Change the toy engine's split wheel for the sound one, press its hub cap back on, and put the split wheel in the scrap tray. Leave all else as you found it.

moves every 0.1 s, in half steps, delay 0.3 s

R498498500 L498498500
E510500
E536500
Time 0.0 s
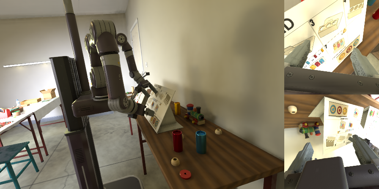C513 R494564428538550578414487550094e465467394 L512562515556573460438504421094e463453533

R500500502 L500500502 E568500
E595500
E605500
E593500
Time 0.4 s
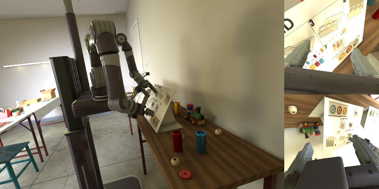C513 R494564428538550578414487550094e465467394 L512562514555573460438504421094e463452532

E562500
hold
hold
hold
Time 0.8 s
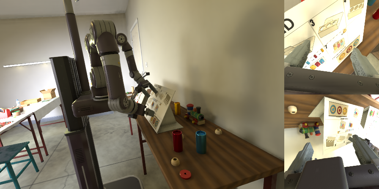C513 R494564428538550578414487550094e465467394 L512562515555573460438504421094e463453533

hold
hold
hold
E499500
E489501
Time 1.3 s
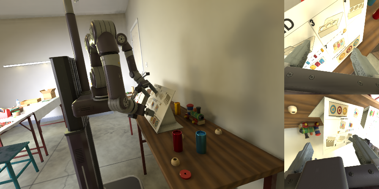C513 R494564428538550578414487550094e465467394 L512562515555573460438504421094e463453533

E468503
E439505
E408508
E380510
E357512
E341514
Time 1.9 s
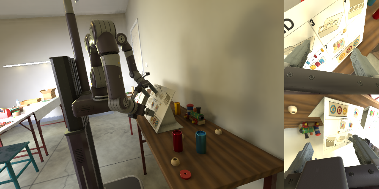C513 R494564428538550578414487550094e465467394 L512562515555573460438504421094e463453533

E332514
E330515
R498498500 E337514
E351513
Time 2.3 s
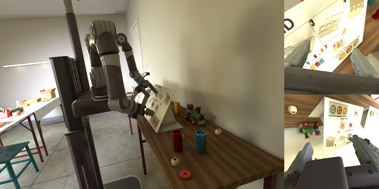C513 R494564428538550578414487550094e465467394 L512562515555573460438504421094e463453533

E372511
E399509
E430506
hold
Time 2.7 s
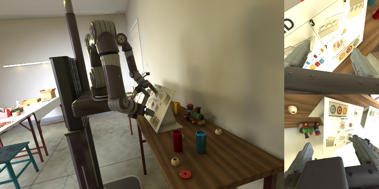C513 R494564428538550578414487550094e465467394 L512562515555573460438504421094e463453533

hold
hold
hold
hold
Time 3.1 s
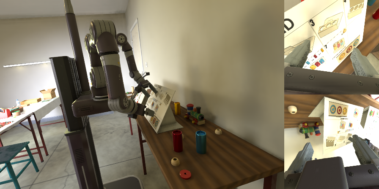C513 R494564428538550578414487550094e465467394 L512562515555573460438504421094e463453533

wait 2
E504500
E519498
E543496
E574493
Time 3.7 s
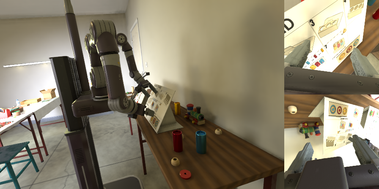C513 R494564428538550578414487550094e465467394 L512562515555573460438504421094e463453533

E604491
E630489
E650487
E663486
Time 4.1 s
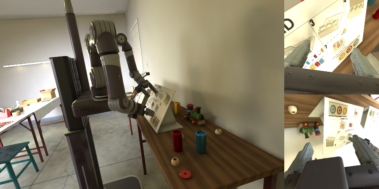C513 R494564428538550578414487550094e465467394 L512562515555573460438504421094e463453533

E668485
E666485
E655486
E637488
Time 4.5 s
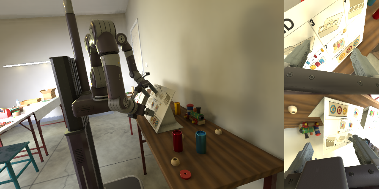C513 R494564428538550578414487550094e465467394 L512562515555573460438504421094e463453533

E613490
E583493
E551496
hold
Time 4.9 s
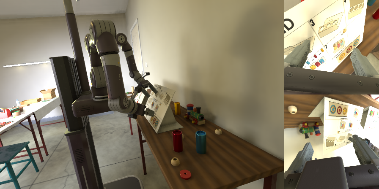C513 R494564428538550578414487550094e465467394 L512562515555573460438504421094e463453533

hold
hold
hold
hold
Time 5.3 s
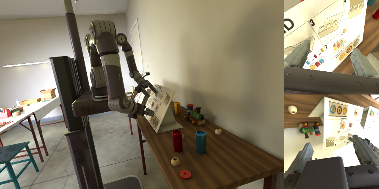C513 R494564428538550578414487550094e465467394 L512562515555573460438504421094e463453533

hold
R504500519498494522500 L495466518502496501500
R510500537497488546500 L495434537504492505500
R511498542494492555500 L494416551506490506500
R510498537491502556500 L495418556507488507500
R509498531490514553500 L495426561509488508500
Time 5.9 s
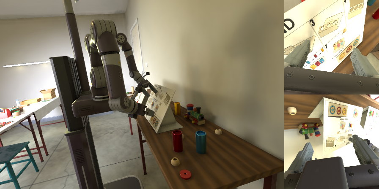C513 R495564429534552578414482549094e467466396 L512559516556574461439504421094e461451533

R507498530489522552500 L494434562511488509500
R507498530487528551500 L494444565512486507500
R509498531488534549500 L494452570514484509500
R510498530489542547500 L492458580512484510500
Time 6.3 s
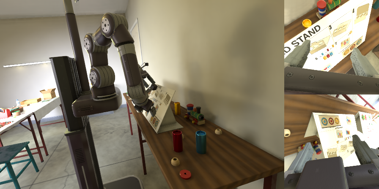C513 R497564437510566575428453551094e476460405 L511543527555578469445505416094e447438531

R508498529487548546500 L491460589511482509476
R507498530488554545500 L491462596509478508500
R507498530491558544500 L491466601506476506500
R509498531492562542500 L490470602501476506500
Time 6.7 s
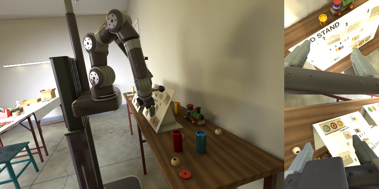C513 R499564443501574567464438570094e480455413 L509532542552584482454510412094e439433530

R509498531492566542476 L489474604496478507500
R510498530496570540500 L490484605493480507500
R510498530498572537500 L490498605492482509500
R509498531499572535500 L491520601493486512500
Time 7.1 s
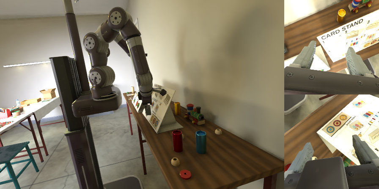C513 R501564449502580560516441579094e481451420 L507525562550586493468511406070e437432532

R509498531502572534500 L491542593493488512500
R510498532503572533500 L491556577496490510500
R510498532504572531500 L491556558500494507500
R509498534505574529500 L493536533502496504500
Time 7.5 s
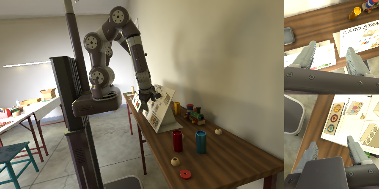C513 R503564456509584554568455558070e480448426 L505525584545589493479503402070e442436543

R511498535509574527500
R511498538510574525500
R512498541512574526500
R514498549513568525500
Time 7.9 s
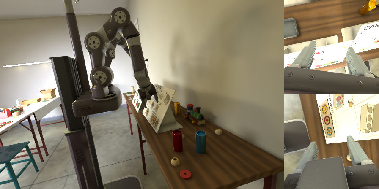C513 R505564464517586548596475511070e479447433 L504536596540591493484499401070e448442555

R516498550513560520500
R510498532508538510500
hold
R498498499
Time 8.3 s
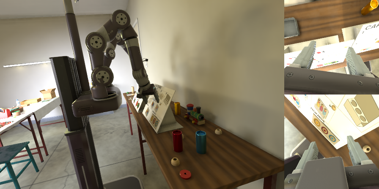C513 R508564473525587543591494459070e477447441 L503536596540591494484500401070e448442555

hold
L499498497
hold
R498498496
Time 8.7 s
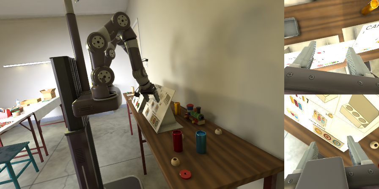C513 R509564477528587541582499443070e476447444 L504536597540591494484500401070e448442555

L498496496
R499498497502500501500
R499498497
hold
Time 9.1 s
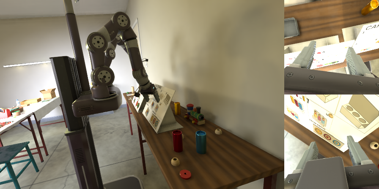C513 R509564477528587541583499444070e476447444 L504536597540591494484500401070e448442555

hold
B500498497
B502492488
B504484475
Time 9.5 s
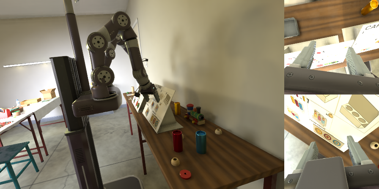C513 R509564477528587542583500444070e477447444 L504536596540591494484500401070e448442554

B505475462
B506467450
B507461440
B508455432
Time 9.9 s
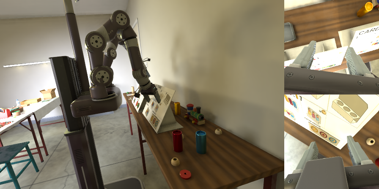C513 R511564469530587540580500440070e477447439 L511536589540591491480500402070e452442550

B508451426
B508449422
B508449421
B509450423
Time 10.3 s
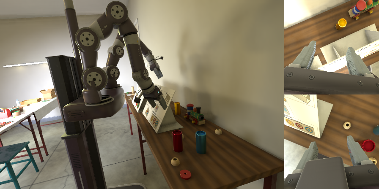C513 R516564436537587534568500426070e477447415 L538536553537591484462500407070e471442529

B508453428
B507457435
B507463444
B506471454
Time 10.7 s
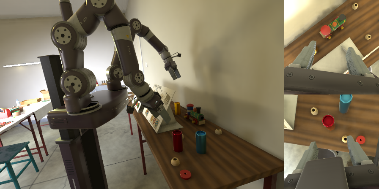C513 R513564395543587525549500413070e471447384 L561535504533591477442500418070e491442496

B504478466
B503487479
hold
hold
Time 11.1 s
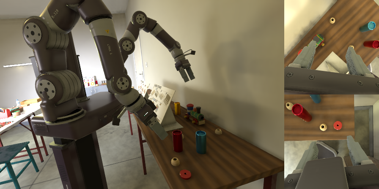C513 R506564367547586518535501406070e461447362 L570535468529592472430500428070e500442469

hold
hold
hold
hold
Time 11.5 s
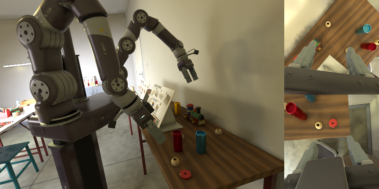C513 R505564364547587517533500406070e459447357 L571536463528591471429500430070e502442463

hold
hold
L504512522508500495500
L509526545519500493500
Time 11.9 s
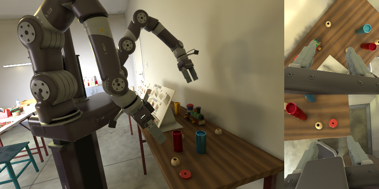C513 R505564364547587517533500406070e459447357 L571536463528591471429500430070e502442463

L513540563527506490500
L517548571533514488500
L517556573533520492500
L515562569528526500500
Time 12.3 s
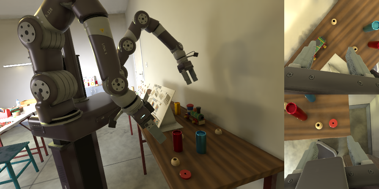C513 R505564364547587517533500406070e459447357 L573539470531593479428508431070e503443464

L515568561519532509500
L512576555509536515500
L510582547500538522500
L509582539492536525500
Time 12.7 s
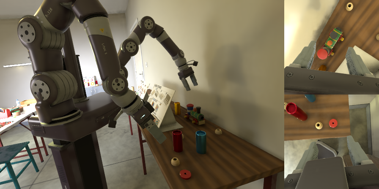C513 R505564364547587517533500406070e459447357 L577552484531595492418523447070e510449469

L506574528490528523500
L501560518491520517500
L499534508497510508500
L498510500500504502500
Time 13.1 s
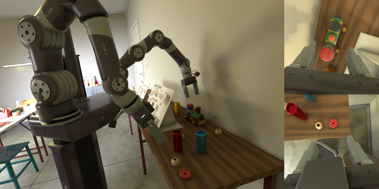C513 R505564364547587517533500406070e459447357 L579569494512598483405507470070e522466478

hold
hold
L500520500500500500492
L502544502
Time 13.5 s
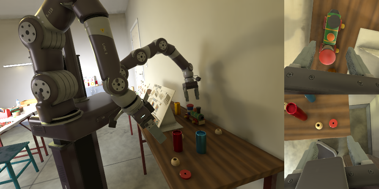C513 R505564364547587517533500406070e459447357 L580576495505598480403500477070e528477482

L504562500500498498500
L504568496500498498500
L501570490
L501570486
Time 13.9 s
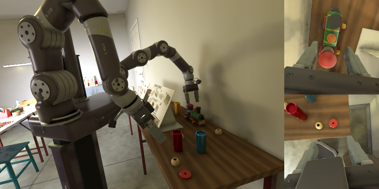C513 R505564364547587517533500406070e459447357 L580582496504598480403499477062e529481483

L501562486
L501548488
L500526494
hold
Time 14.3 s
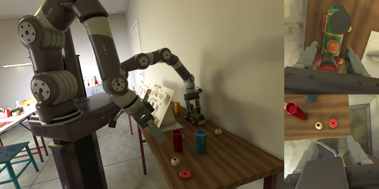C513 R505564364547587517533500406070e459447357 L581597494505598479403500476062e532492483

hold
L498496498500500500460
L498498498500500500460
L498498500500500500460
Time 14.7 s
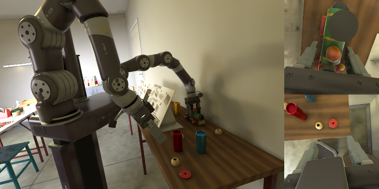C513 R505564364547587517533500406070e459447357 L581603493505598480403500476062e534497483

L498498500500500500490
L498498500500500500490
L498498498500500498490
hold
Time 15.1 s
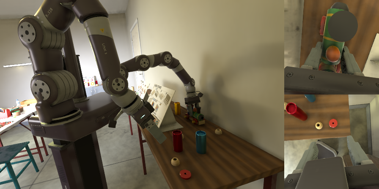C513 R505564364547587517533500406070e459447357 L581602493505598479403500476044e534497483

hold
hold
hold
R522514502500500498500 L498462498
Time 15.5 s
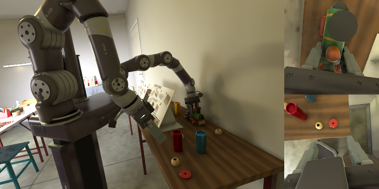C513 R505564364547587517533500406070e459447357 L581602493505598479403500476044e534497483

R551530506502500496500 L497428490
R571542509504500494500 L501418462500498500500
R579546508503498492500 L501432428500498502500
R583548508503498490500 L501456402500498502500
R583548510503500488476 L502476390500498500500
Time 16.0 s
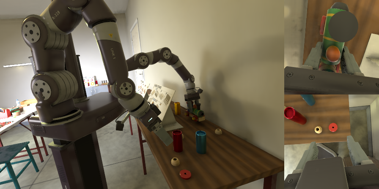C513 R512568365548586517533500406070e464451357 L581594491506598480403501476044e533491482

R583548512503500488500 L502488386500496500500
R583548512503498488500 L502490386498496500500
R585548512505498486500 L502490386498496500500
R583550512505500486500 L499492384498496500500
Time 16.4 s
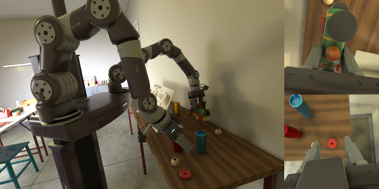C513 R530579367553582520534501406046e478463357 L582587471506598481403501474044e533480471

R583550512505500488500 L499492384498494500500
R581552514503500488500 L499492384
R580554518503498488500 L502492386500496500500
R574556519503500490500 L502494386500496500500
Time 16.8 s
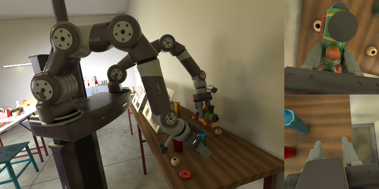C513 R548591370560577523535501406046e489478358 L583586447506598480404500471044e534477457

R563550517501500492500 L502502386498496500500
R549542516501500492500 L500512388498496500500
R527524510 L500528392498496500500
L501542400
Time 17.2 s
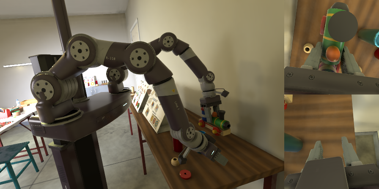C513 R565603374564572525536501407046e497496360 L584586424506598481405500467044e534478442

L499552412498498498500
L499554430
L499546456500498498500
L501532480
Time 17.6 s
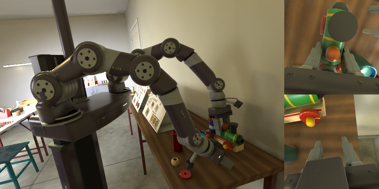C513 R570608376566570526536500407046e500505361 L585594402506598481406499465044e534486428

L500514494
L496508500
hold
hold
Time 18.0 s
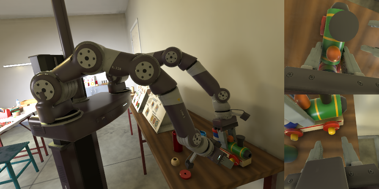C513 R570607376567570526536500407046e500505361 L586603394507598481407500464044e535497422

hold
hold
hold
hold
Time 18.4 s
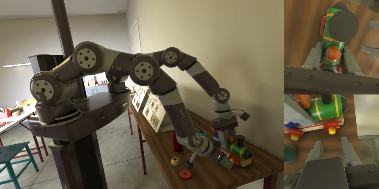C513 R570608376567570526536500407046e500505361 L586603394508598481407500464044e535497422

hold
hold
hold
hold
hold
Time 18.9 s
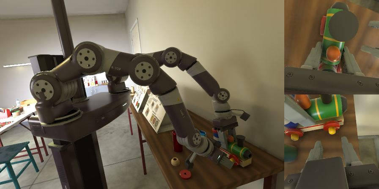C513 R570608376567570526536500407046e500505361 L586603394508598481407500464044e535497422

hold
hold
hold
hold
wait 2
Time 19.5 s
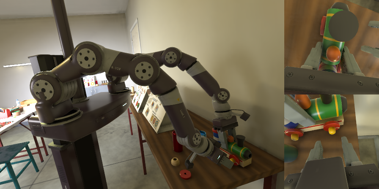C513 R570608376567570526536500407046e500505361 L586603394508598481407500464044e535497422

hold
hold
hold
hold
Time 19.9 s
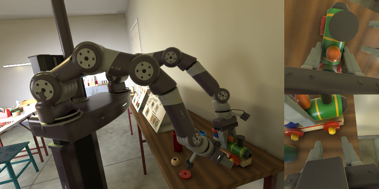C513 R570608376567570526536500407046e500505361 L586603394508598481407500464044e535497422

hold
hold
hold
hold
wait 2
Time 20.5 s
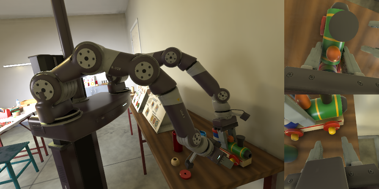C513 R570607376567570526536500407046e500505361 L586603394508598481407500464044e535497422

hold
hold
hold
hold
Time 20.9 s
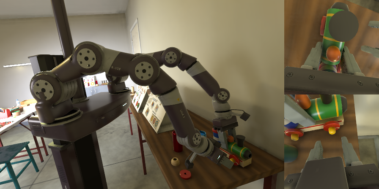C513 R570608376567570526536500407046e500505361 L586603394508598481407500464044e535497422

hold
hold
hold
hold
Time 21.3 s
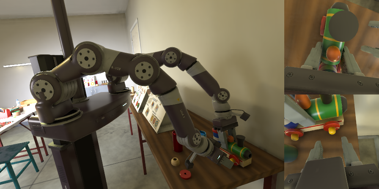C513 R570607376567570526536500407046e500505361 L586603394508598481407500464044e535497422

hold
hold
hold
hold
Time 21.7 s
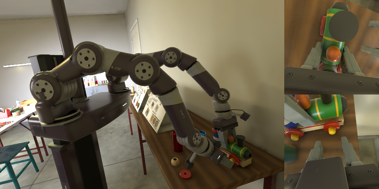C513 R570608376567570526536500407046e500505361 L586603394508598481407500464044e535497422

hold
hold
hold
hold
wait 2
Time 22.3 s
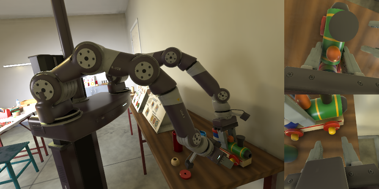C513 R570607376567570526536500407046e500505361 L586603394508598481407500464044e535497422

hold
hold
hold
hold
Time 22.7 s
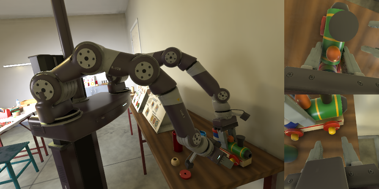C513 R570608376567570526536500407046e500505361 L586603394508598481407500464044e535497422

hold
hold
hold
hold
hold
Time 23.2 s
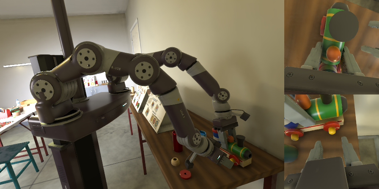C513 R570607376567570526536500407046e500505361 L586603394508598481407500464044e535497422

hold
hold
hold
hold
hold
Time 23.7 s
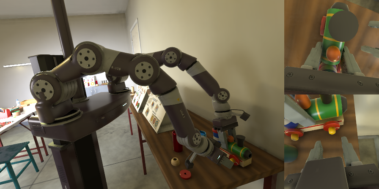C513 R570607376567570526536500407046e500505361 L586603394508598481407500464044e535497422

hold
hold
hold
hold
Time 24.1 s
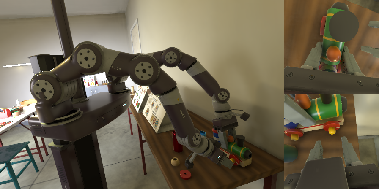C513 R570607376567570526536500407046e500505361 L586603394508598481407500464044e535497422

hold
hold
hold
hold
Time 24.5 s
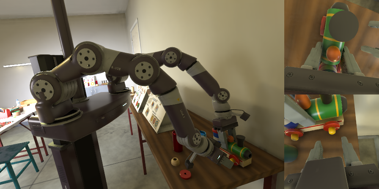C513 R570607376567570526536500407046e500505361 L586603394508598481407500464044e535497422

hold
hold
hold
hold
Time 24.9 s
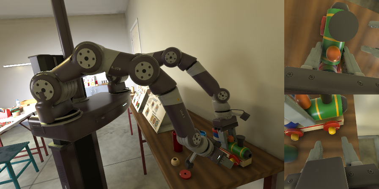C513 R570607376567570526536500407046e500505361 L586603394508598481407500464044e535497422

hold
hold
hold
hold
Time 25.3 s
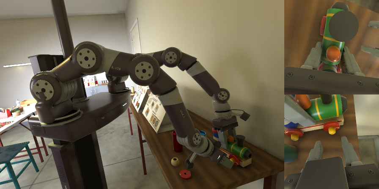C513 R570607376567570526536500407046e500505361 L586603394508598481407500464044e535497422

hold
hold
hold
hold
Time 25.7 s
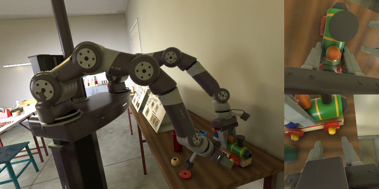C513 R570607376567570526536500407046e500505361 L586603394508598481407500464044e535497422

hold
hold
hold
hold
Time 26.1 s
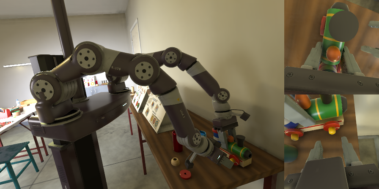C513 R570607376567570526536500407046e500505361 L586603394508598481407500464044e535497422

hold
hold
hold
hold
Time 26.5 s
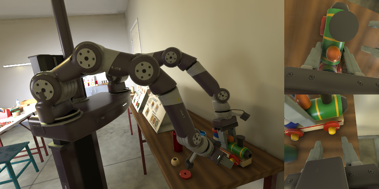C513 R570607376567570526536500407046e500505361 L586603394508598481407500464044e535497422

hold
hold
hold
hold
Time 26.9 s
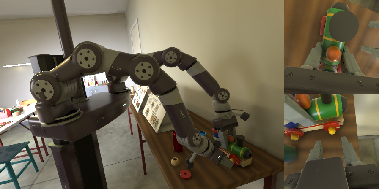C513 R570608376567570526536500407046e500505361 L586603394508598481407500464044e535497422

hold
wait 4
R508510501500500500484 L496504502
R516520501 L496500502
R520522503 L496498500
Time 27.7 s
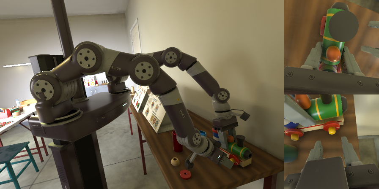C513 R570607376567570526536500407046e500505361 L586603394508598481407500464044e535497422

R520516505
R523508508500500500500
R525502508
R515498507
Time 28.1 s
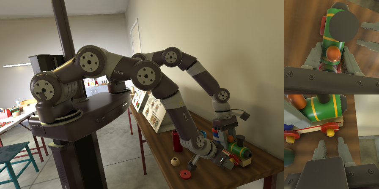C513 R573611376566570526536500407030e501509361 L586602394507598481407500464044e535497422

hold
R498498500
R498500498500500500470
hold
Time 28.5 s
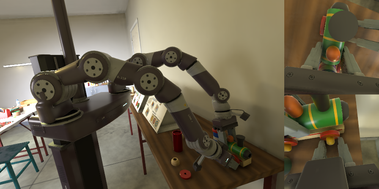C513 R578613378566570526536500407030e502513363 L586602394507598481407500464044e535497422

hold
hold
R496498500
hold
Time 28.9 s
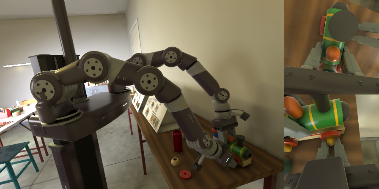C513 R578613378566570526536500407017e502513362 L586602394507598481407500464044e535497422

hold
hold
hold
R496498500
hold
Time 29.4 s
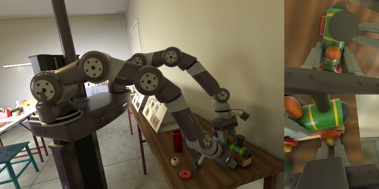C513 R578613378566570526536500407017e502513363 L586602394507598481407500464044e535497422

hold
R488498497500500502500
R477498494500500506500
R467496490501502508500
R465494489501508512500
R459492491508528525500
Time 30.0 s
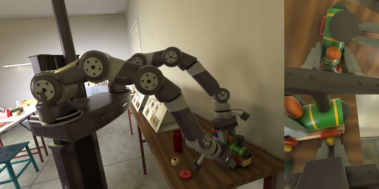C513 R577613377566571525536501407017e502513363 L585602394507598481406499465044e535497422

R453490493515550537500
R456486499517564541500
R460488505515570539500
R465488509515572535500 L500498502498500506500
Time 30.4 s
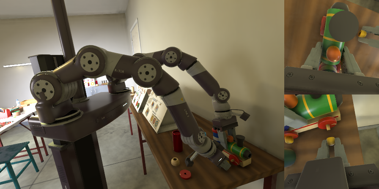C513 R569612375558579520522509403017e501507363 L586602394507598481407500464044e535497422

R469488510516572533500 L502498502497500510500
R471488514520572531500 L504498502495500512500
R473490518522572530500 L504498504495500512500
R479490520528570530500
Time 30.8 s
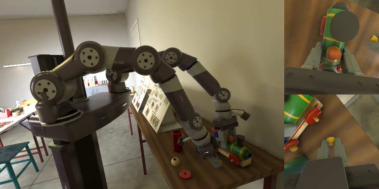C513 R562609376542591504469519407017e501498369 L586602394504598480407497464044e535497422

R484492523534568530500 L500500500
R488492525542562529500
R492492525548558527500
R496494524554556524500
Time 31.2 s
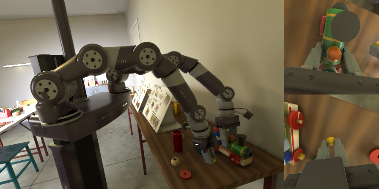C513 R557607379522597504423520439017e502495372 L587602395498597477407490465044e537502424

R496498522556552522500
R497504518560550520500
R499510514561548516500
R501518510561546512500
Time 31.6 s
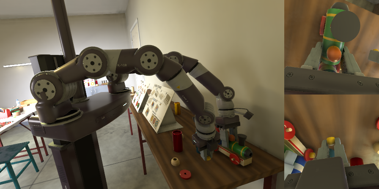C513 R555607385510595530403516483017e503498367 L587602395498597477407490465044e537502424

R500524504553542506500
R500522500532528502500
R500518500514512499519
hold
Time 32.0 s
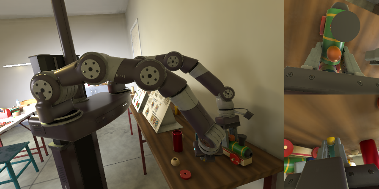C513 R555610388515577562402503521017e503508356 L587602395498597477407490464044e537502424

R498504502500500500500
R496504502
hold
hold
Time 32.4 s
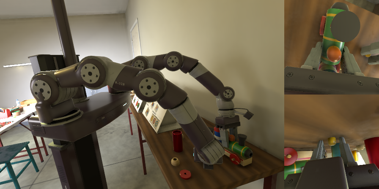C513 R555612388521570568404500530035e503515353 L587602394498597477407490464044e537502424

R496482502494494498500
R496464502484486497500
R498460498466472495500
R498472494447458490500
R501482490439452484500
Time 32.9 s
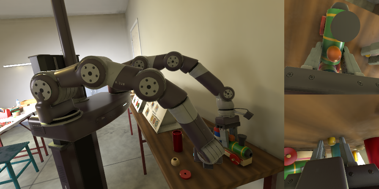C513 R555611388520571567404500528036e503514353 L587602394498597477407490464044e537502424

R503490486438450481500
R503496482440448478500
R502500478444444476500
R504502478448442474500
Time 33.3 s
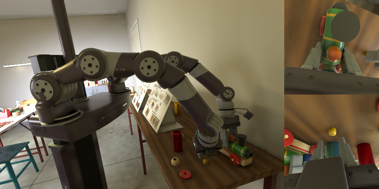C513 R555606386511588545401512500036e503501361 L587602394498597477407490464044e537502424

R506502479454438471522
R508504479460434469500
R512504479466432468500
R517502483474430468500
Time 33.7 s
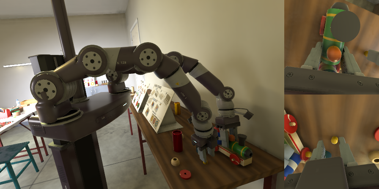C513 R556606382516598513413520455036e502495370 L587602395498597477407490465044e537502424

R521502486478430468500
R523504486482430467500e480528473 Le502506500
R527502488483430465500
R529504492483430461500
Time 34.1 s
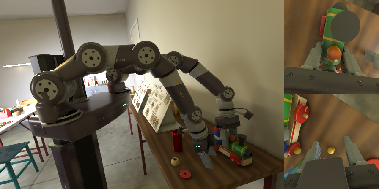C513 R558608378535594502450520416058e501494372 L587602395498597477407490465044e537502424

R536506493483434459500
R538508499483446459500
R538510503485458463500
R524506502490478477500
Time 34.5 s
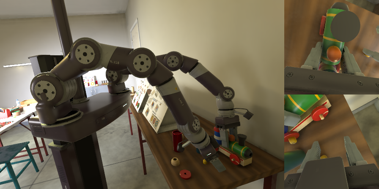C513 R564609375553584514503514401058e498501366 L587602395498597477407490464044e537502424

R510500499497492490500
hold
hold
hold
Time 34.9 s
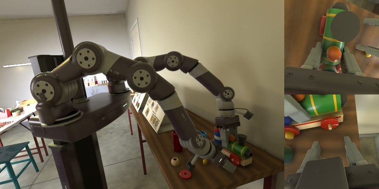C513 R572611376565571525536500407058e497510362 L587602395498597477407490464044e537502424

hold
hold
R500500500
hold
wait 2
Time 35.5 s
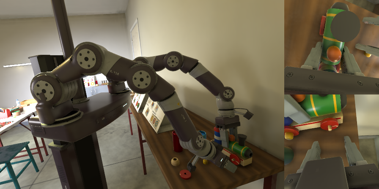C513 R572611376566571525536500407058e497511361 L587602395498597477407490464044e537502424

R510498505500500500496
R523500508
R527500510
R525500510
R525500510502502498500
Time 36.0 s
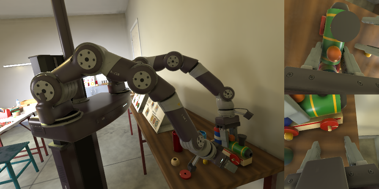C513 R573611376566571525536500407053e498511362 L587602395498597477407490464044e537502424

R523500510
R512498505
hold
hold
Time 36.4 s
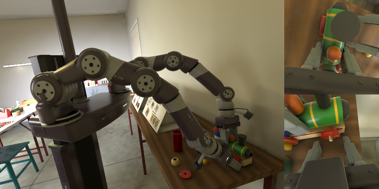C513 R579612378566570525536500407054e500515363 L587602395498597477407490464044e537502424

R498498500500500500460
R498498500500500500460
R498498500500500500460
R498498500500500500490
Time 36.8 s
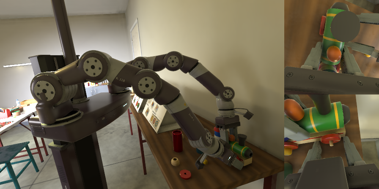C513 R581612379567570525535500406054e500516363 L587602395498597477407490464044e537502424

R498498500500500500490
R498498500500500500490
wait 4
R481496493500500504500
R465496489501504510500
R455494485503514516500
R453494487508526523500
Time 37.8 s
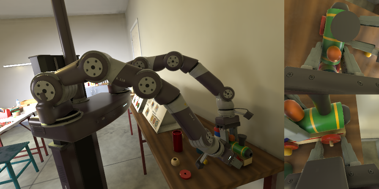C513 R581612379567570525535500406043e500516363 L587602395498597477407490464044e537502424

R453490489514544531500
R455486491517560535500
R457484493517570535500
R460484495516572533500
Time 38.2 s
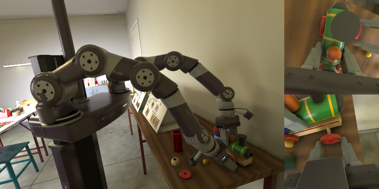C513 R573611376561576521526506404043e499509363 L587602395499597477407490464044e537502424

R462486497518574529500
R466486497520574527500
R470486496524572526500
R472486496528572528500
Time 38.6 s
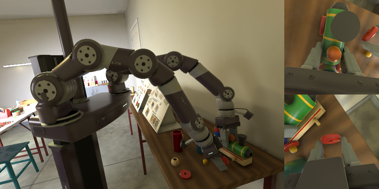C513 R565608374547588505476519405043e499499368 L587602395499597477407490464044e537502424

R474486496534570528500
R476486496538566525500
R478486496544562525500
R480486497548560523500
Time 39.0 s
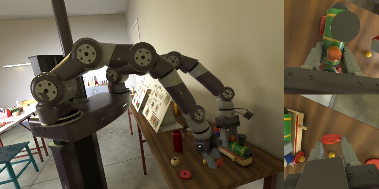C513 R559605373530595499428523434043e499495370 L587602395499597477407490464044e537502424

R488496501552556520500
R496508502555554516500
R502520500559554512500
R502524498559552508500
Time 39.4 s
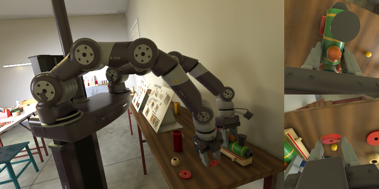C513 R555603373516597517404520481043e500493363 L587602395499597477407490464044e537502424

R502528496554546504500
R502530496546540501500
R502526498528524498500
R500518498510510497515
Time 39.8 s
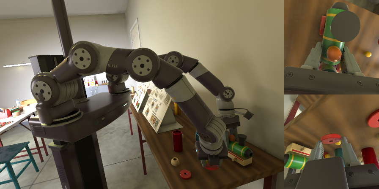C513 R555606373519586548403508525043e500502352 L587602395499597477407490464044e537501424

R498508500
hold
hold
hold
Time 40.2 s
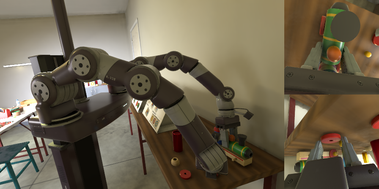C513 R555611373529574561410500543058e498512346 L587602394499597478407490464044e537501424

hold
R494476500500498500503
R484456501500496500500
R452462500500488500500
R422484500500482502500
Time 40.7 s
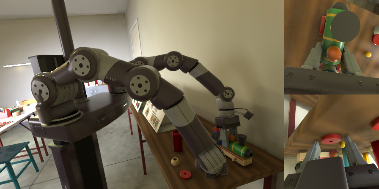C513 R555612373530574560410501544058e498512346 L587602395499597478407490464044e537501424

R406498501500478502500
R406502501500478502500
R416504502500482502500
R432502501500488502500
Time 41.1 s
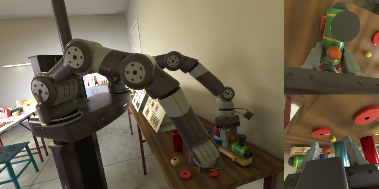C513 R547605373525574562407501537061e496504345 L587602395499597477407490464044e537501424

R460500501
R484500501500496502500
hold
hold
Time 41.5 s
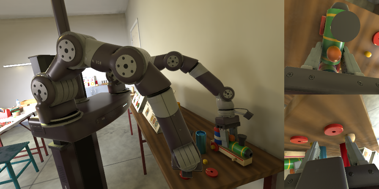C513 R530606372518574565403501526061e492500343 L587602395499597478407491464044e537502424

R502508504
R507520508
R504524506
R500520502
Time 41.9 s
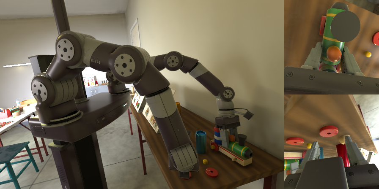C513 R528606373516574565403500524061e492499343 L587602394499597478407490464044e537502424

R498512500
hold
hold
R498498502500500500460
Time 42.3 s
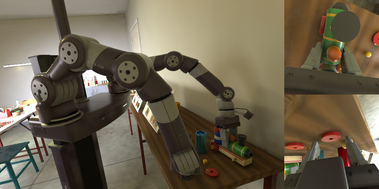C513 R529611374516574565403499524061e493504343 L587602394499597478407490464044e537501424

R498498502500500500460
R498498500500500498460
R498498500500500498490
R498498500500500500490
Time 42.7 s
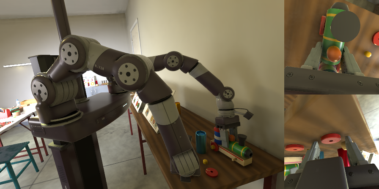C513 R529611374516574565403499524053e493505343 L587602395499597478407490464044e537502424

R498498500500500500490
hold
hold
hold
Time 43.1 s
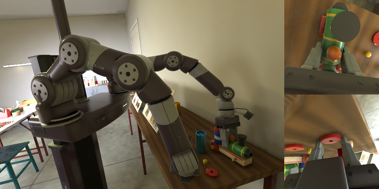C513 R529611374516574565403500524043e493505343 L587602394499597478407490464044e537502424

hold
R498472500488488499500
R498450498476472498500
R501450490462458497500
R506466479451450494500
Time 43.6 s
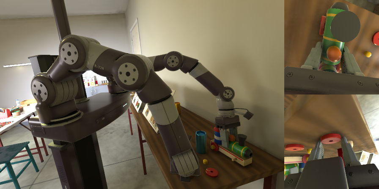C513 R529611374516575565403500523043e493504343 L587602394499597478407490464044e537502424

R518484475445446488500
R529500480447444484500
R535506489450442480500
R538506499452440475500
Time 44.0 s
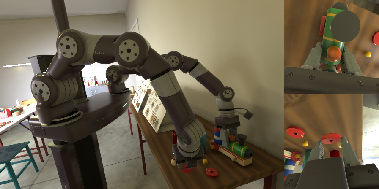C513 R530603371503590543401507491043e494491350 L587602395499597478407490464044e537502424

R538506505458438471500
R539506507464438471500
R541506509470438468500
R543506511476438468500
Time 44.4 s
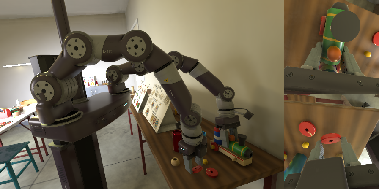C513 R537604369506599511415511448043e496488361 L587602394498597477407490464044e537502424

R547506513481436465500
R553506512485432465500
R557506512489430463500
R561508512491432461500
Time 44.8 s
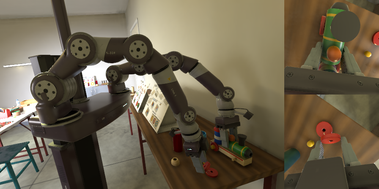C513 R546606370526597498450512414043e496490368 L587602395498597477407490464044e537502424

R567510513491434457500
R571510517490438453500
R569512517491448457500
R561512516491464465500
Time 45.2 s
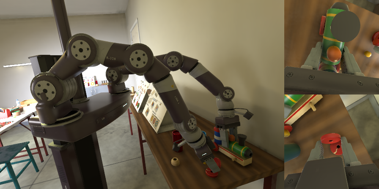C513 R559608373549587510500512401043e496496366 L587602395498597477407490464044e537502424

R537508509496480478500
R512500505
R500496502500498496500
R498498500
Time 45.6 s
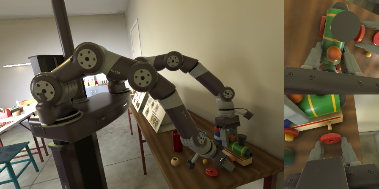C513 R573612376565572524534501406043e498510362 L587602395498597477407490464044e537501424

hold
hold
R504500500
R508500501500500498500
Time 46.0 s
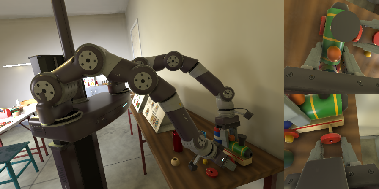C513 R574612376566571525536500407043e498512362 L587602395499597477407490464044e537501424

R510500501
R510498501
R510498503
R510498505
R513500507
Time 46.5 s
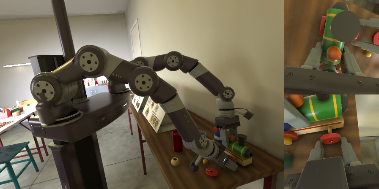C513 R576612377566570525536500407043e498513362 L587602395498597477407490464044e537501424

R517498507
R519498507
R517500507502500500514
R510500505502500500513
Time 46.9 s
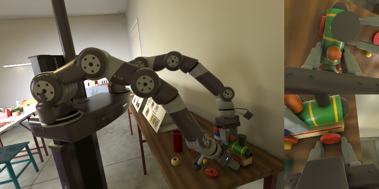C513 R578612378567570525536500407043e499515363 L587602395499597478407491464044e537501424

hold
hold
hold
hold
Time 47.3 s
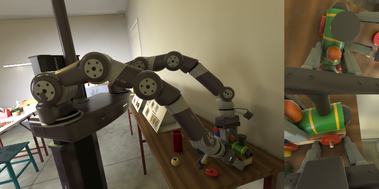C513 R582613379566570526536501407056e501517363 L587602395499597478407490464044e537501424

R477490492499508508500
R455484485495518520482 L496500500500500502500
R449482486494536533500
R453486491495552540500
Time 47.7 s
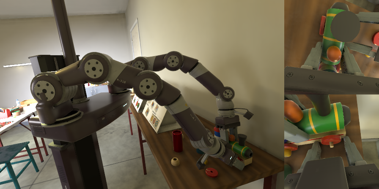C513 R582613379566571525535501406056e501517363 L587602395499597477407490464044e537501424

R460490495499560542500
R464490499505560540500
R466492501513560535500
R468494502520560533500
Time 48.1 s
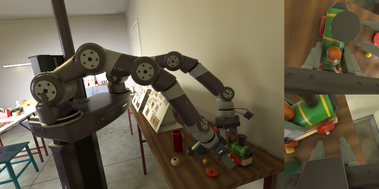C513 R573609376552585506506503400038e499506368 L587602395499597478407490464044e537502424

R470494504528560532500
R472492504537560533500
R474490506542560531500
R476492506546560529500
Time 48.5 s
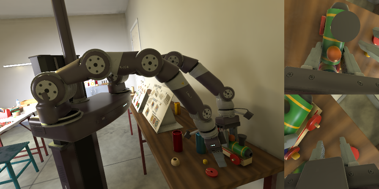C513 R567608376530595498462510408038e503500372 L587602395498597477407490464044e537502424

R479492508548560527500
R479492512552558526500
R479494514554558524500
R481494515554558524500
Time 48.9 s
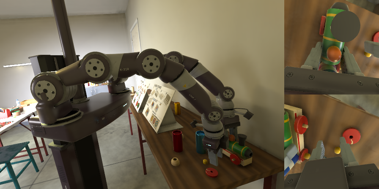C513 R562606378512598518424521438038e504501366 L587602395498597477407490464044e537502424

R481496519552558524500
R484498523550560522500
R482500527546560523500
R482502531540556521500
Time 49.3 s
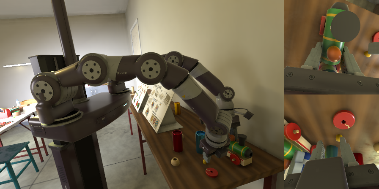C513 R558605381509587548403519484038e504504357 L587602395498597478407490464044e537502424

R490500521525536514500
hold
hold
hold
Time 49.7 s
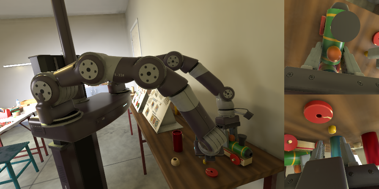C513 R555605387520572566404502527038e503506353 L587602395498597478407490464044e537501424

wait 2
R496500500
hold
R496498500
hold
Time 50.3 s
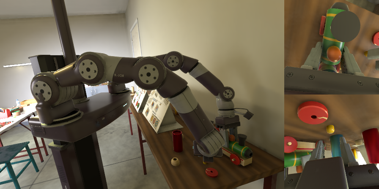C513 R555605387521571567404501529038e503507353 L587602395498597478407490464044e537502424

hold
hold
R498512500502500500494
R498526502
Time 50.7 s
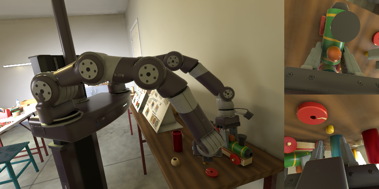C513 R555605387521571567404501529038e503507353 L587602395498597478407490464044e537502424

R496530502
R498526500
R498514500
R498504500
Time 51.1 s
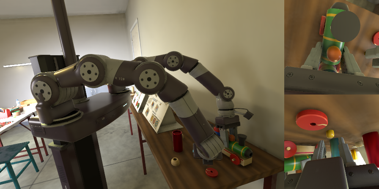C513 R555609388521570568404500529032e503510353 L587602395498597478407490464044e537502424

hold
R498498500498500500468
hold
hold
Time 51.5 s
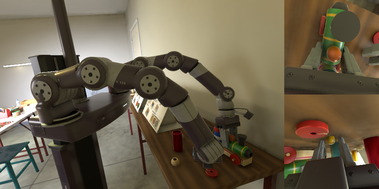C513 R555612388521570568404500529032e503514353 L587602395498597478407490464044e537502424

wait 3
R498482500490490497500
R496466500476478496500
R496464498459464493500
R498472496447456488500
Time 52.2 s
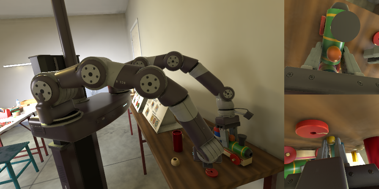C513 R555611388521571567404500529017e503513353 L587602395498597478407490464044e537502424

R499480490443452484500
R501486486442450480500
R503492482444448478500
R504496478446446476500
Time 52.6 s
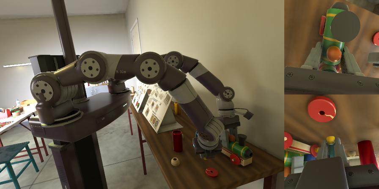C513 R554606387512585551401511505017e504502359 L587602395498597478407490464044e537502424

R504498476452444473500
R506498477456440471500
R508500477462436471500
R512500477468434472500
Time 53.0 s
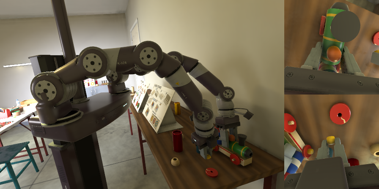C513 R555605383513597519409520462017e503495369 L587602395498597478407490464044e537502424

R514498479474434472500
R519496483480432469500
R523494488484430469500 L498500500500500502500
R525492492486432467500 L500502500500500504500
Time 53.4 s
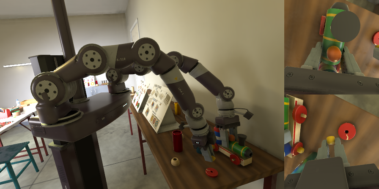C513 R557605378529596502441520422017e501492372 L587602395498597478407490464044e537502424

R528494496485434465500
R534494497483436461500 L500504502500500504500
R538500501485446463500
R538504503488458469500
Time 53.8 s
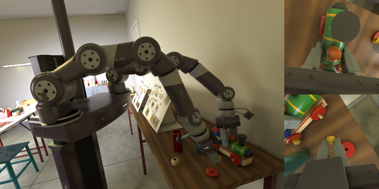C513 R562604376547588510491516402017e502492368 L587602395497597477407489464044e537502424

R524504502493476480500
R510500501
R502498500
hold
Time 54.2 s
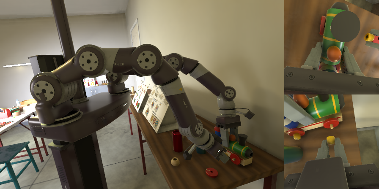C513 R570605376561576523533503406017e503499362 L587602395496597477407488465044e537504425

hold
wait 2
R500500500
hold
R500498500
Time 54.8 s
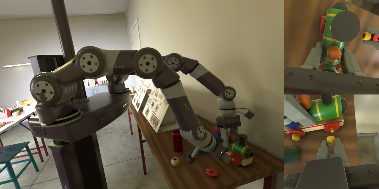C513 R571605376563574525536500407017e503500362 L588602395496597477407488464044e537504425

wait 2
R502514498
R508530497
R510532497
R508520499
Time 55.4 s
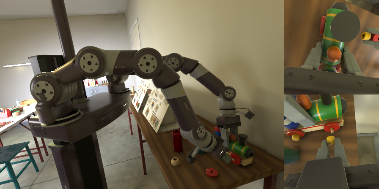C513 R572605376563574524536500407017e503500362 L588602395496597477407488464044e537504425

R508512501
R510504503
R510500503
R512498505500500498500
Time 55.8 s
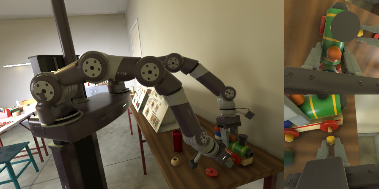C513 R574611376563574525536501407017e504507362 L588602395496597477407488464044e537504425

R510500505
R510500505
R512498505
R514498505
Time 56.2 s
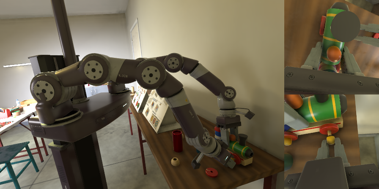C513 R576611377563574524536500407017e504509362 L588602395496597477407488464044e537504425

R514500505
R514498505
R510500505
hold
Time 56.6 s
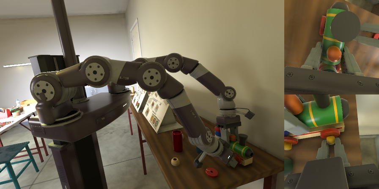C513 R579612378563574524536500407017e504511363 L588602395496597477407488464044e537504425

R504498502
hold
hold
R502498500 L494502498
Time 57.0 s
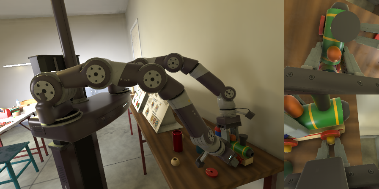C513 R581612378563574524536500407017e505512363 L588602395498597478408490463044e537503424

R500498500 L496500498498502504524
hold
L500498500
hold
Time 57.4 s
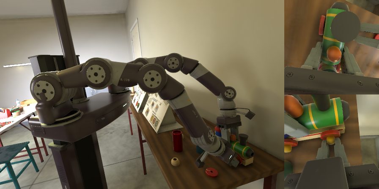C513 R581612378563574525536500407017e505512363 L588602395497597478408489463046e537504424

hold
hold
R496498498
R494500498 L492498499502500496500
R490502497500500498500 L488498497503500492500
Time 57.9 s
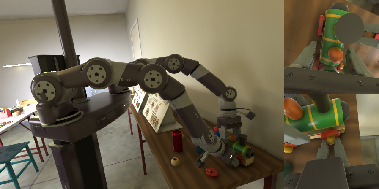C513 R581612378563574524536500407017e505512363 L588603395496597477408488464068e537505425

R488502495502500496500 L488498497503500490500
R486500495502500494500 L488498497503500488500
R486500495502500496500 L488500497505500490500
R488500497502500496500 L490498497505500490500
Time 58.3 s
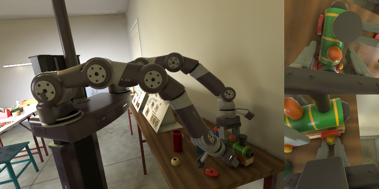C513 R581612378564573524536500407017e505512363 L587603395498598478407490464068e537502424

L492498499
R494500500500500500500 L494498500
hold
hold
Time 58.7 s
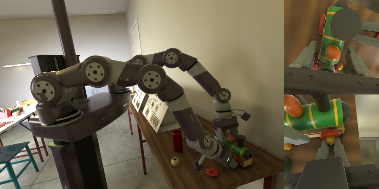C513 R578613377566570525536500407017e504512362 L586603394506598481407499464068e535497422

hold
hold
L496496500
hold
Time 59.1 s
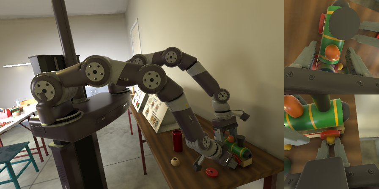C513 R578613377567570525535500406017e504512362 L585603394507598481407500464068e535497422

hold
hold
R496500500500500500517
hold
hold
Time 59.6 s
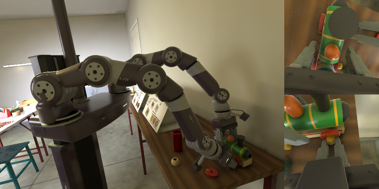C513 R578613377567570525535500406017e504512362 L585603394507598481407500464068e535496422

hold
R490492497500500502500
R471484490501502508500
R455476483499510518526 L498498500500500498460
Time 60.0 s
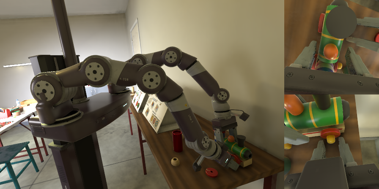C513 R578613377567570525535500406034e504512362 L585603394507598481407500464068e535497422

R442470480496520530500 L496498498500500498460
R436466481493530539500 L496498498500500500460
R437468485491538543500 L496498500500500500460
R441482486491538539500 L498498502500500500490
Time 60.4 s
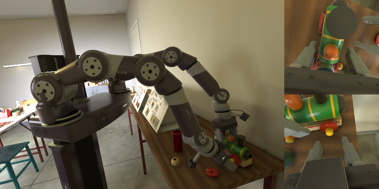C513 R571610374561576522530503405060e503506362 L585603394507598481407500464053e535496422

R449504490492530533500 L498498500500500500490
R461516493496520522500 L498498500500500500490
hold
hold
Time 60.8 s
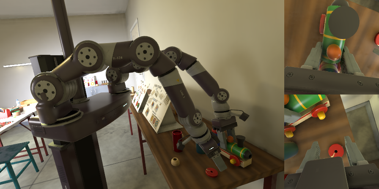C513 R560605371541591504505502400060e501492366 L585603394507598481407500464043e535496422

hold
hold
hold
hold
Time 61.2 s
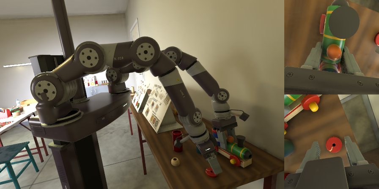C513 R556607370535594500499501400060e501492368 L585603394507598481407500464043e535496422

hold
R494498500
hold
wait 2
R496516498
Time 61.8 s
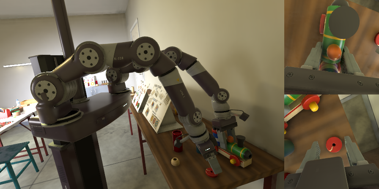C513 R556607370535594500499501400060e501492368 L585603394507598481407500464043e535496422

R496530496
R496534496
R496526498500500500500
R496516500
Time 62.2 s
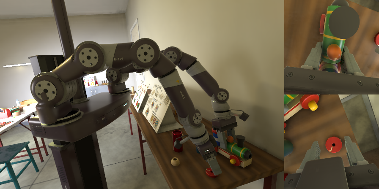C513 R556609370535594500499501400060e501493368 L585603394507598481407500464043e535496422

hold
hold
R498498500500500500460
R498498500500500500460
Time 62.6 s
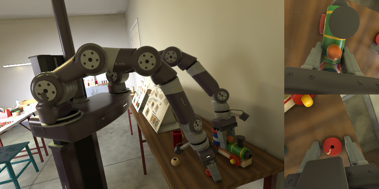C513 R556614370534594500499501400060e501499367 L585603394507598481407500464043e535496422

R496498500500500500460
R496500500500500500490
R496500500500500500490
R496498500500500500490
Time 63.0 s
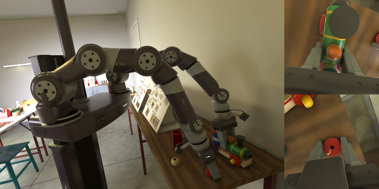C513 R556614370534594500499500400043e502499367 L585603394507598481407500464043e535496422

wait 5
L496462506
L495428516
L495418542
L491430573500502500500
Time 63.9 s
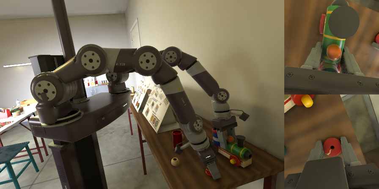C513 R556614370534594500499500400043e502498367 L585603394507598481407500464043e535496422

L493454597500504500500
L496476609
L494492613500502502500
L494492615502504500500
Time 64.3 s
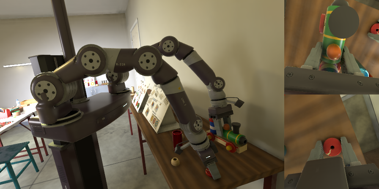C513 R556614370534594500499501400043e502498367 L584589403508598481407500465043e533483428

L494492615502504500500
L494492615502504500500
L494492613500504500500
L496492613500506498500
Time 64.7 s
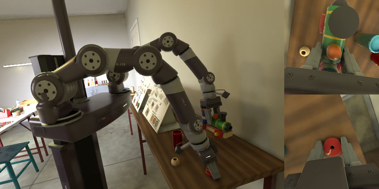C513 R556614370534594500499500400043e502498367 L583587425507598480406500467043e533477442

L496492615
L494494615502504500500
L494498613502504500500
L496506613502504500500
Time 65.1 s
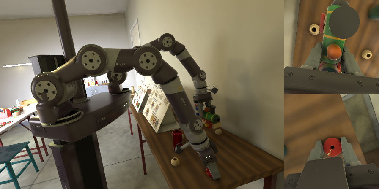C513 R556614370534594500499500400043e502498367 L582586449506598479404499471043e533476456

L498522608502504498500
L499538600502504498500
L500552584502504498500
L501560564
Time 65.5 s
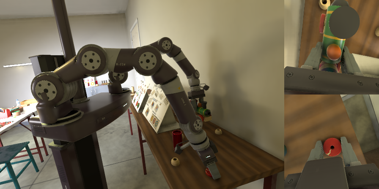C513 R556614370534594500499500400043e502498367 L581587472505598479404499473043e532480470

L499552538
L499536516502500498523
L498516504
hold
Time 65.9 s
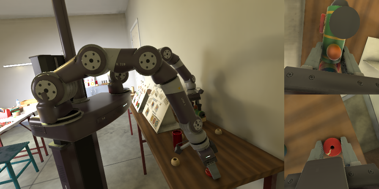C513 R556614370534594500499500400043e502498367 L581598490504598479403499476043e533492481

hold
L498498500500500500500
hold
hold
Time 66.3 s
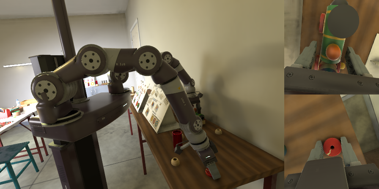C513 R556614370534594500499501400043e502498367 L581603492505598480403500476066e533497483

hold
R496466496500500498500 L496464506502498498500
R495432490498500496500 L495430512502498496500
R490414473496500498500 L493404515502496496500
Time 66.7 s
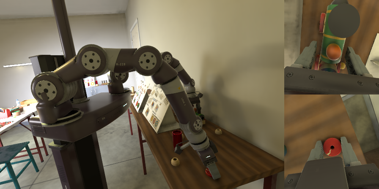C513 R556614370534594500499500400043e502498367 L581603492505598480403500476066e533498483

R486418451492500503500 L491394513502496496500
R487426431490500507500 L493390509502498496500
R488436417489500509500 L490390503502498496500
R487442411489498511500 L481392491502500498500
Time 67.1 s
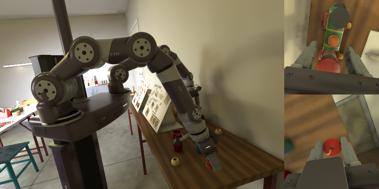C513 R555601366535593498499499400043e499489366 L580589495508598481403503474066e531487483

R487440409491498511500 L472394478
R485440407495496512500 L463402463500506500500e460420469
R487440407499494510500 L456410451500508500500e457424465
R487442409501494508500 L454414443500508500500e451428462
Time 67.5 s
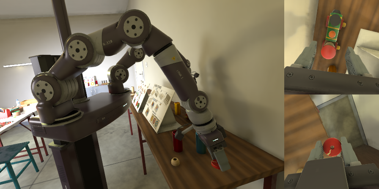C513 R553588349530595492501492400043e496476358 L578566495511598483404507473066e523469480

R485442409502494506500 L452416441500508500500
R487440411506492504500 L450416442500510498500
R485440411508492501500 L448418442502512496500
R485440411508492497500 L447422438501512492500
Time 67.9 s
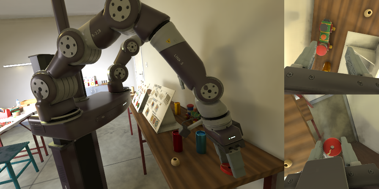C513 R551576331524597493505492400043e492469347 L570548485512598483403508478066e513453473

R485440411508492493500 L445430436503512490500
R486442413507494489500 L447452438503514488500
R486442413505494488500 L452474445503514488500
R488446423503496488500 L469490466501508492500
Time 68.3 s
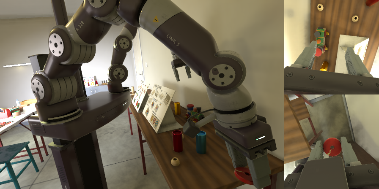C513 R549563312524597501512498401043e486464336 L560532472516597484402514486066e497439463

R489454437501498488500
R493474462
L500500502
hold
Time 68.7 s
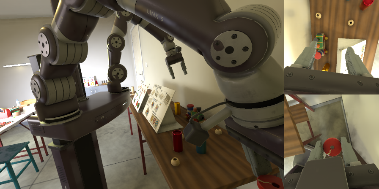C513 R546552295533594506516501401043e479462327 L552527463523596485403522493066e483433456

R498498502
hold
hold
B499502503
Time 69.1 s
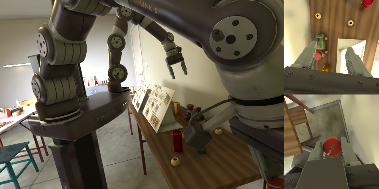C513 R546550292535594506516500401043e477462325 L552527463522596485403521493066e483433456

B495510514
B490521529
B485531544
B480539556
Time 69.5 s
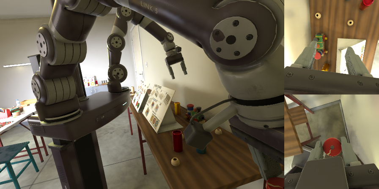C513 R547550293535594506516501401043e477462325 L552527464522596485403521492066e483433457

B476546566
B473550572
B472550574
B473549571
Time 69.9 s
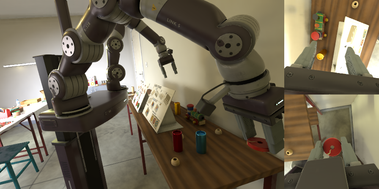C513 R561550326533594511530501404043e486461345 L542527496524596488405521479066e476433476

B476545566
B480539557
B484531545
B489522530
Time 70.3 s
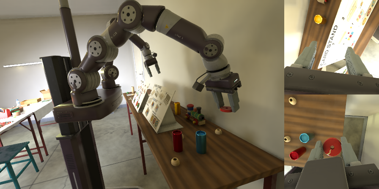C513 R572550379530594517549500413043e495461381 L518527542526596493411521460066e458433508

B495511515
B499507510
B501514519
B501527534
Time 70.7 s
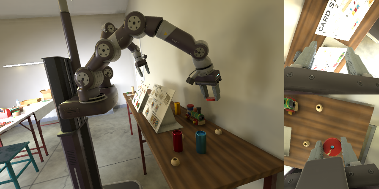C513 R574549410528594520559500419043e498462405 L501527565527596496416521449066e444433526

B500539548
B500548559
B499555568
B499558573
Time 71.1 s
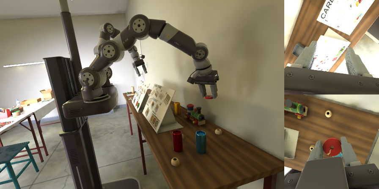C513 R578551426526593524565502424043e500462417 L494526576526596499420521444066e439433534

B499558573
B499555569
B499550562
B499541552
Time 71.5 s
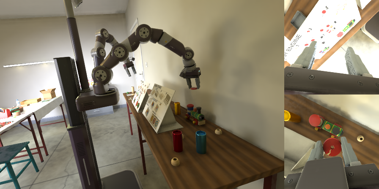C513 R577550484521594528578500438043e504461456 L466527614526596504433521429066e422433559

B500531539
B500519523
B501508511
B505508513
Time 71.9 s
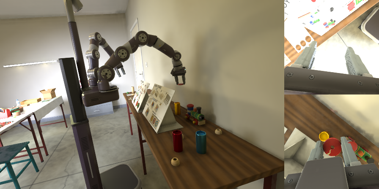C513 R568550532517594530588500452043e502461493 L436527641526596508446521418066e402433579

B510518526
B515530541
B520539554
B523547564
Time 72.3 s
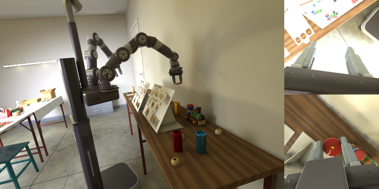C513 R567550542515593533590501457043e500462504 L429526644525596510450522416066e396433584

B525552571
B525553573
B525551572
B523547566
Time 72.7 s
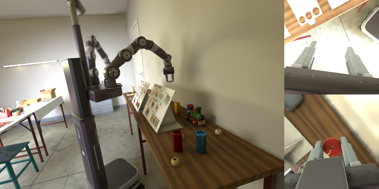C513 R557550591509594533596500472043e498462536 L404527669523596513465521409066e384433601

B520540557
B515532545
B511521530
B505509514
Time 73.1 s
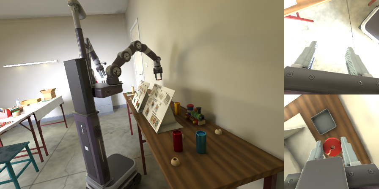C513 R535550643503594535600500492043e489461579 L370527689520596518484521404066e363433618

hold
hold
hold
hold
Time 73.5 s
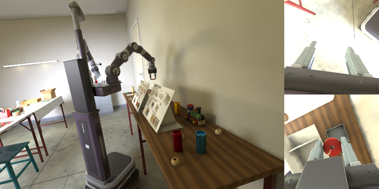C513 R524550661500594535600500500043e481461597 L356527695519596519491521403066e352433624

hold
hold
hold
hold
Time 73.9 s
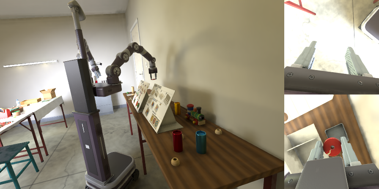C513 R525550660500594535600501499043e481462597 L357527694518596519491521403066e352433625

R501530498
R502564500
R504592499
R506604499
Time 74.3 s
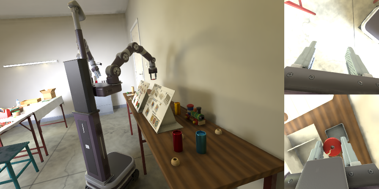C513 R525550660500594535600500499043e481462597 L357527694519596519491521403066e352433625

R506610499
R505610497
R505608497501502498500
R503606497
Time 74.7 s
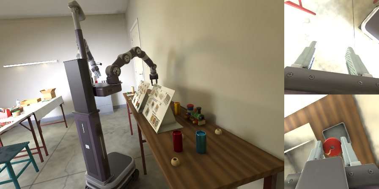C513 R526570660499594535600501500043e486471601 L357527694519596519491521403066e352433625

R504596499
R503578497
R501544498
hold
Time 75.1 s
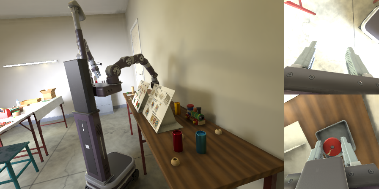C513 R527593660500594535600501499043e491488605 L357527694519596519491521403066e352433625

hold
hold
hold
hold
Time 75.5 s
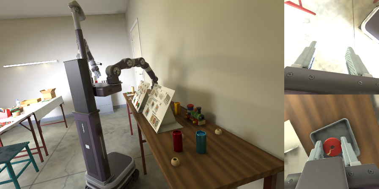C513 R527601660500594535600500499043e492497606 L357527694518596519491521403066e352433625

R500498500
hold
hold
hold
R503514497
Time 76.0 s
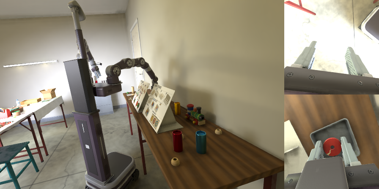C513 R527601661500594535600500499043e492497606 L357527694518596519491521403066e352433625

R507530496498500500500
R507538496
R505534497
R501532498
R500528498501502498515
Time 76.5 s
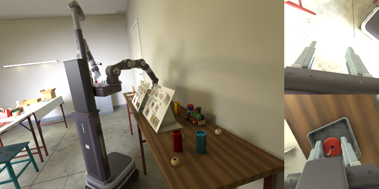C513 R528605660500594534600501499043e493500607 L357527694519596519491521403066e352433625

R498518499500502498510
R498504499500500500500
hold
hold
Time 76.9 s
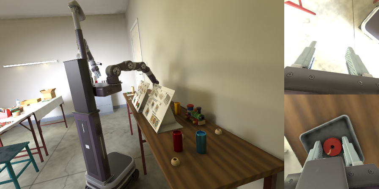C513 R529612660501594534600500498058e493507607 L357527694519596519491521403066e352433625

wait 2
R500474498
R497448497500500500532
R492426492
R486416485
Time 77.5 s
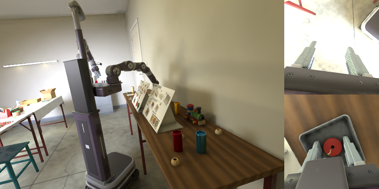C513 R529613660500594534600500498053e493508607 L357527694518596519491521403066e352433625

R478414477
R474418469
R474432469
R478446477
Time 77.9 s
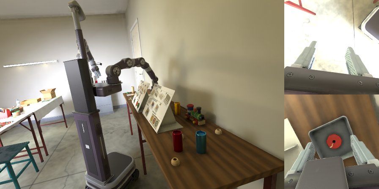C513 R527599659501594535600500498085e492494606 L357527694518596519491521403066e352433625

R487470487
R494488493
hold
hold
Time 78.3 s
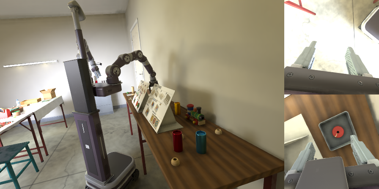C513 R523585653501594535600500498085e488479602 L357527694518596519491521403066e352433625

hold
hold
hold
hold
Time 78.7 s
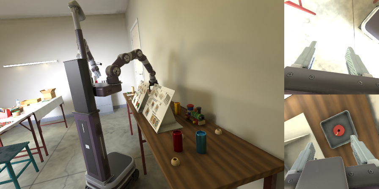C513 R522584653500594534600500498085e488477601 L357527694518596519491521403066e352433625

hold
hold
hold
hold
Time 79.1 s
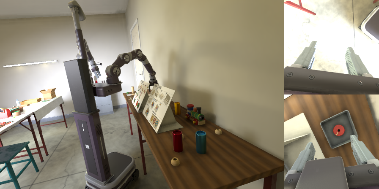C513 R522584653500594534600500498085e488477601 L357527694519596519491521403066e352433625

hold
hold
hold
hold
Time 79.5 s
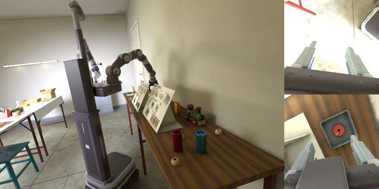C513 R522584653500594534600500498085e488477601 L357527694518596519491521403066e352433625

done
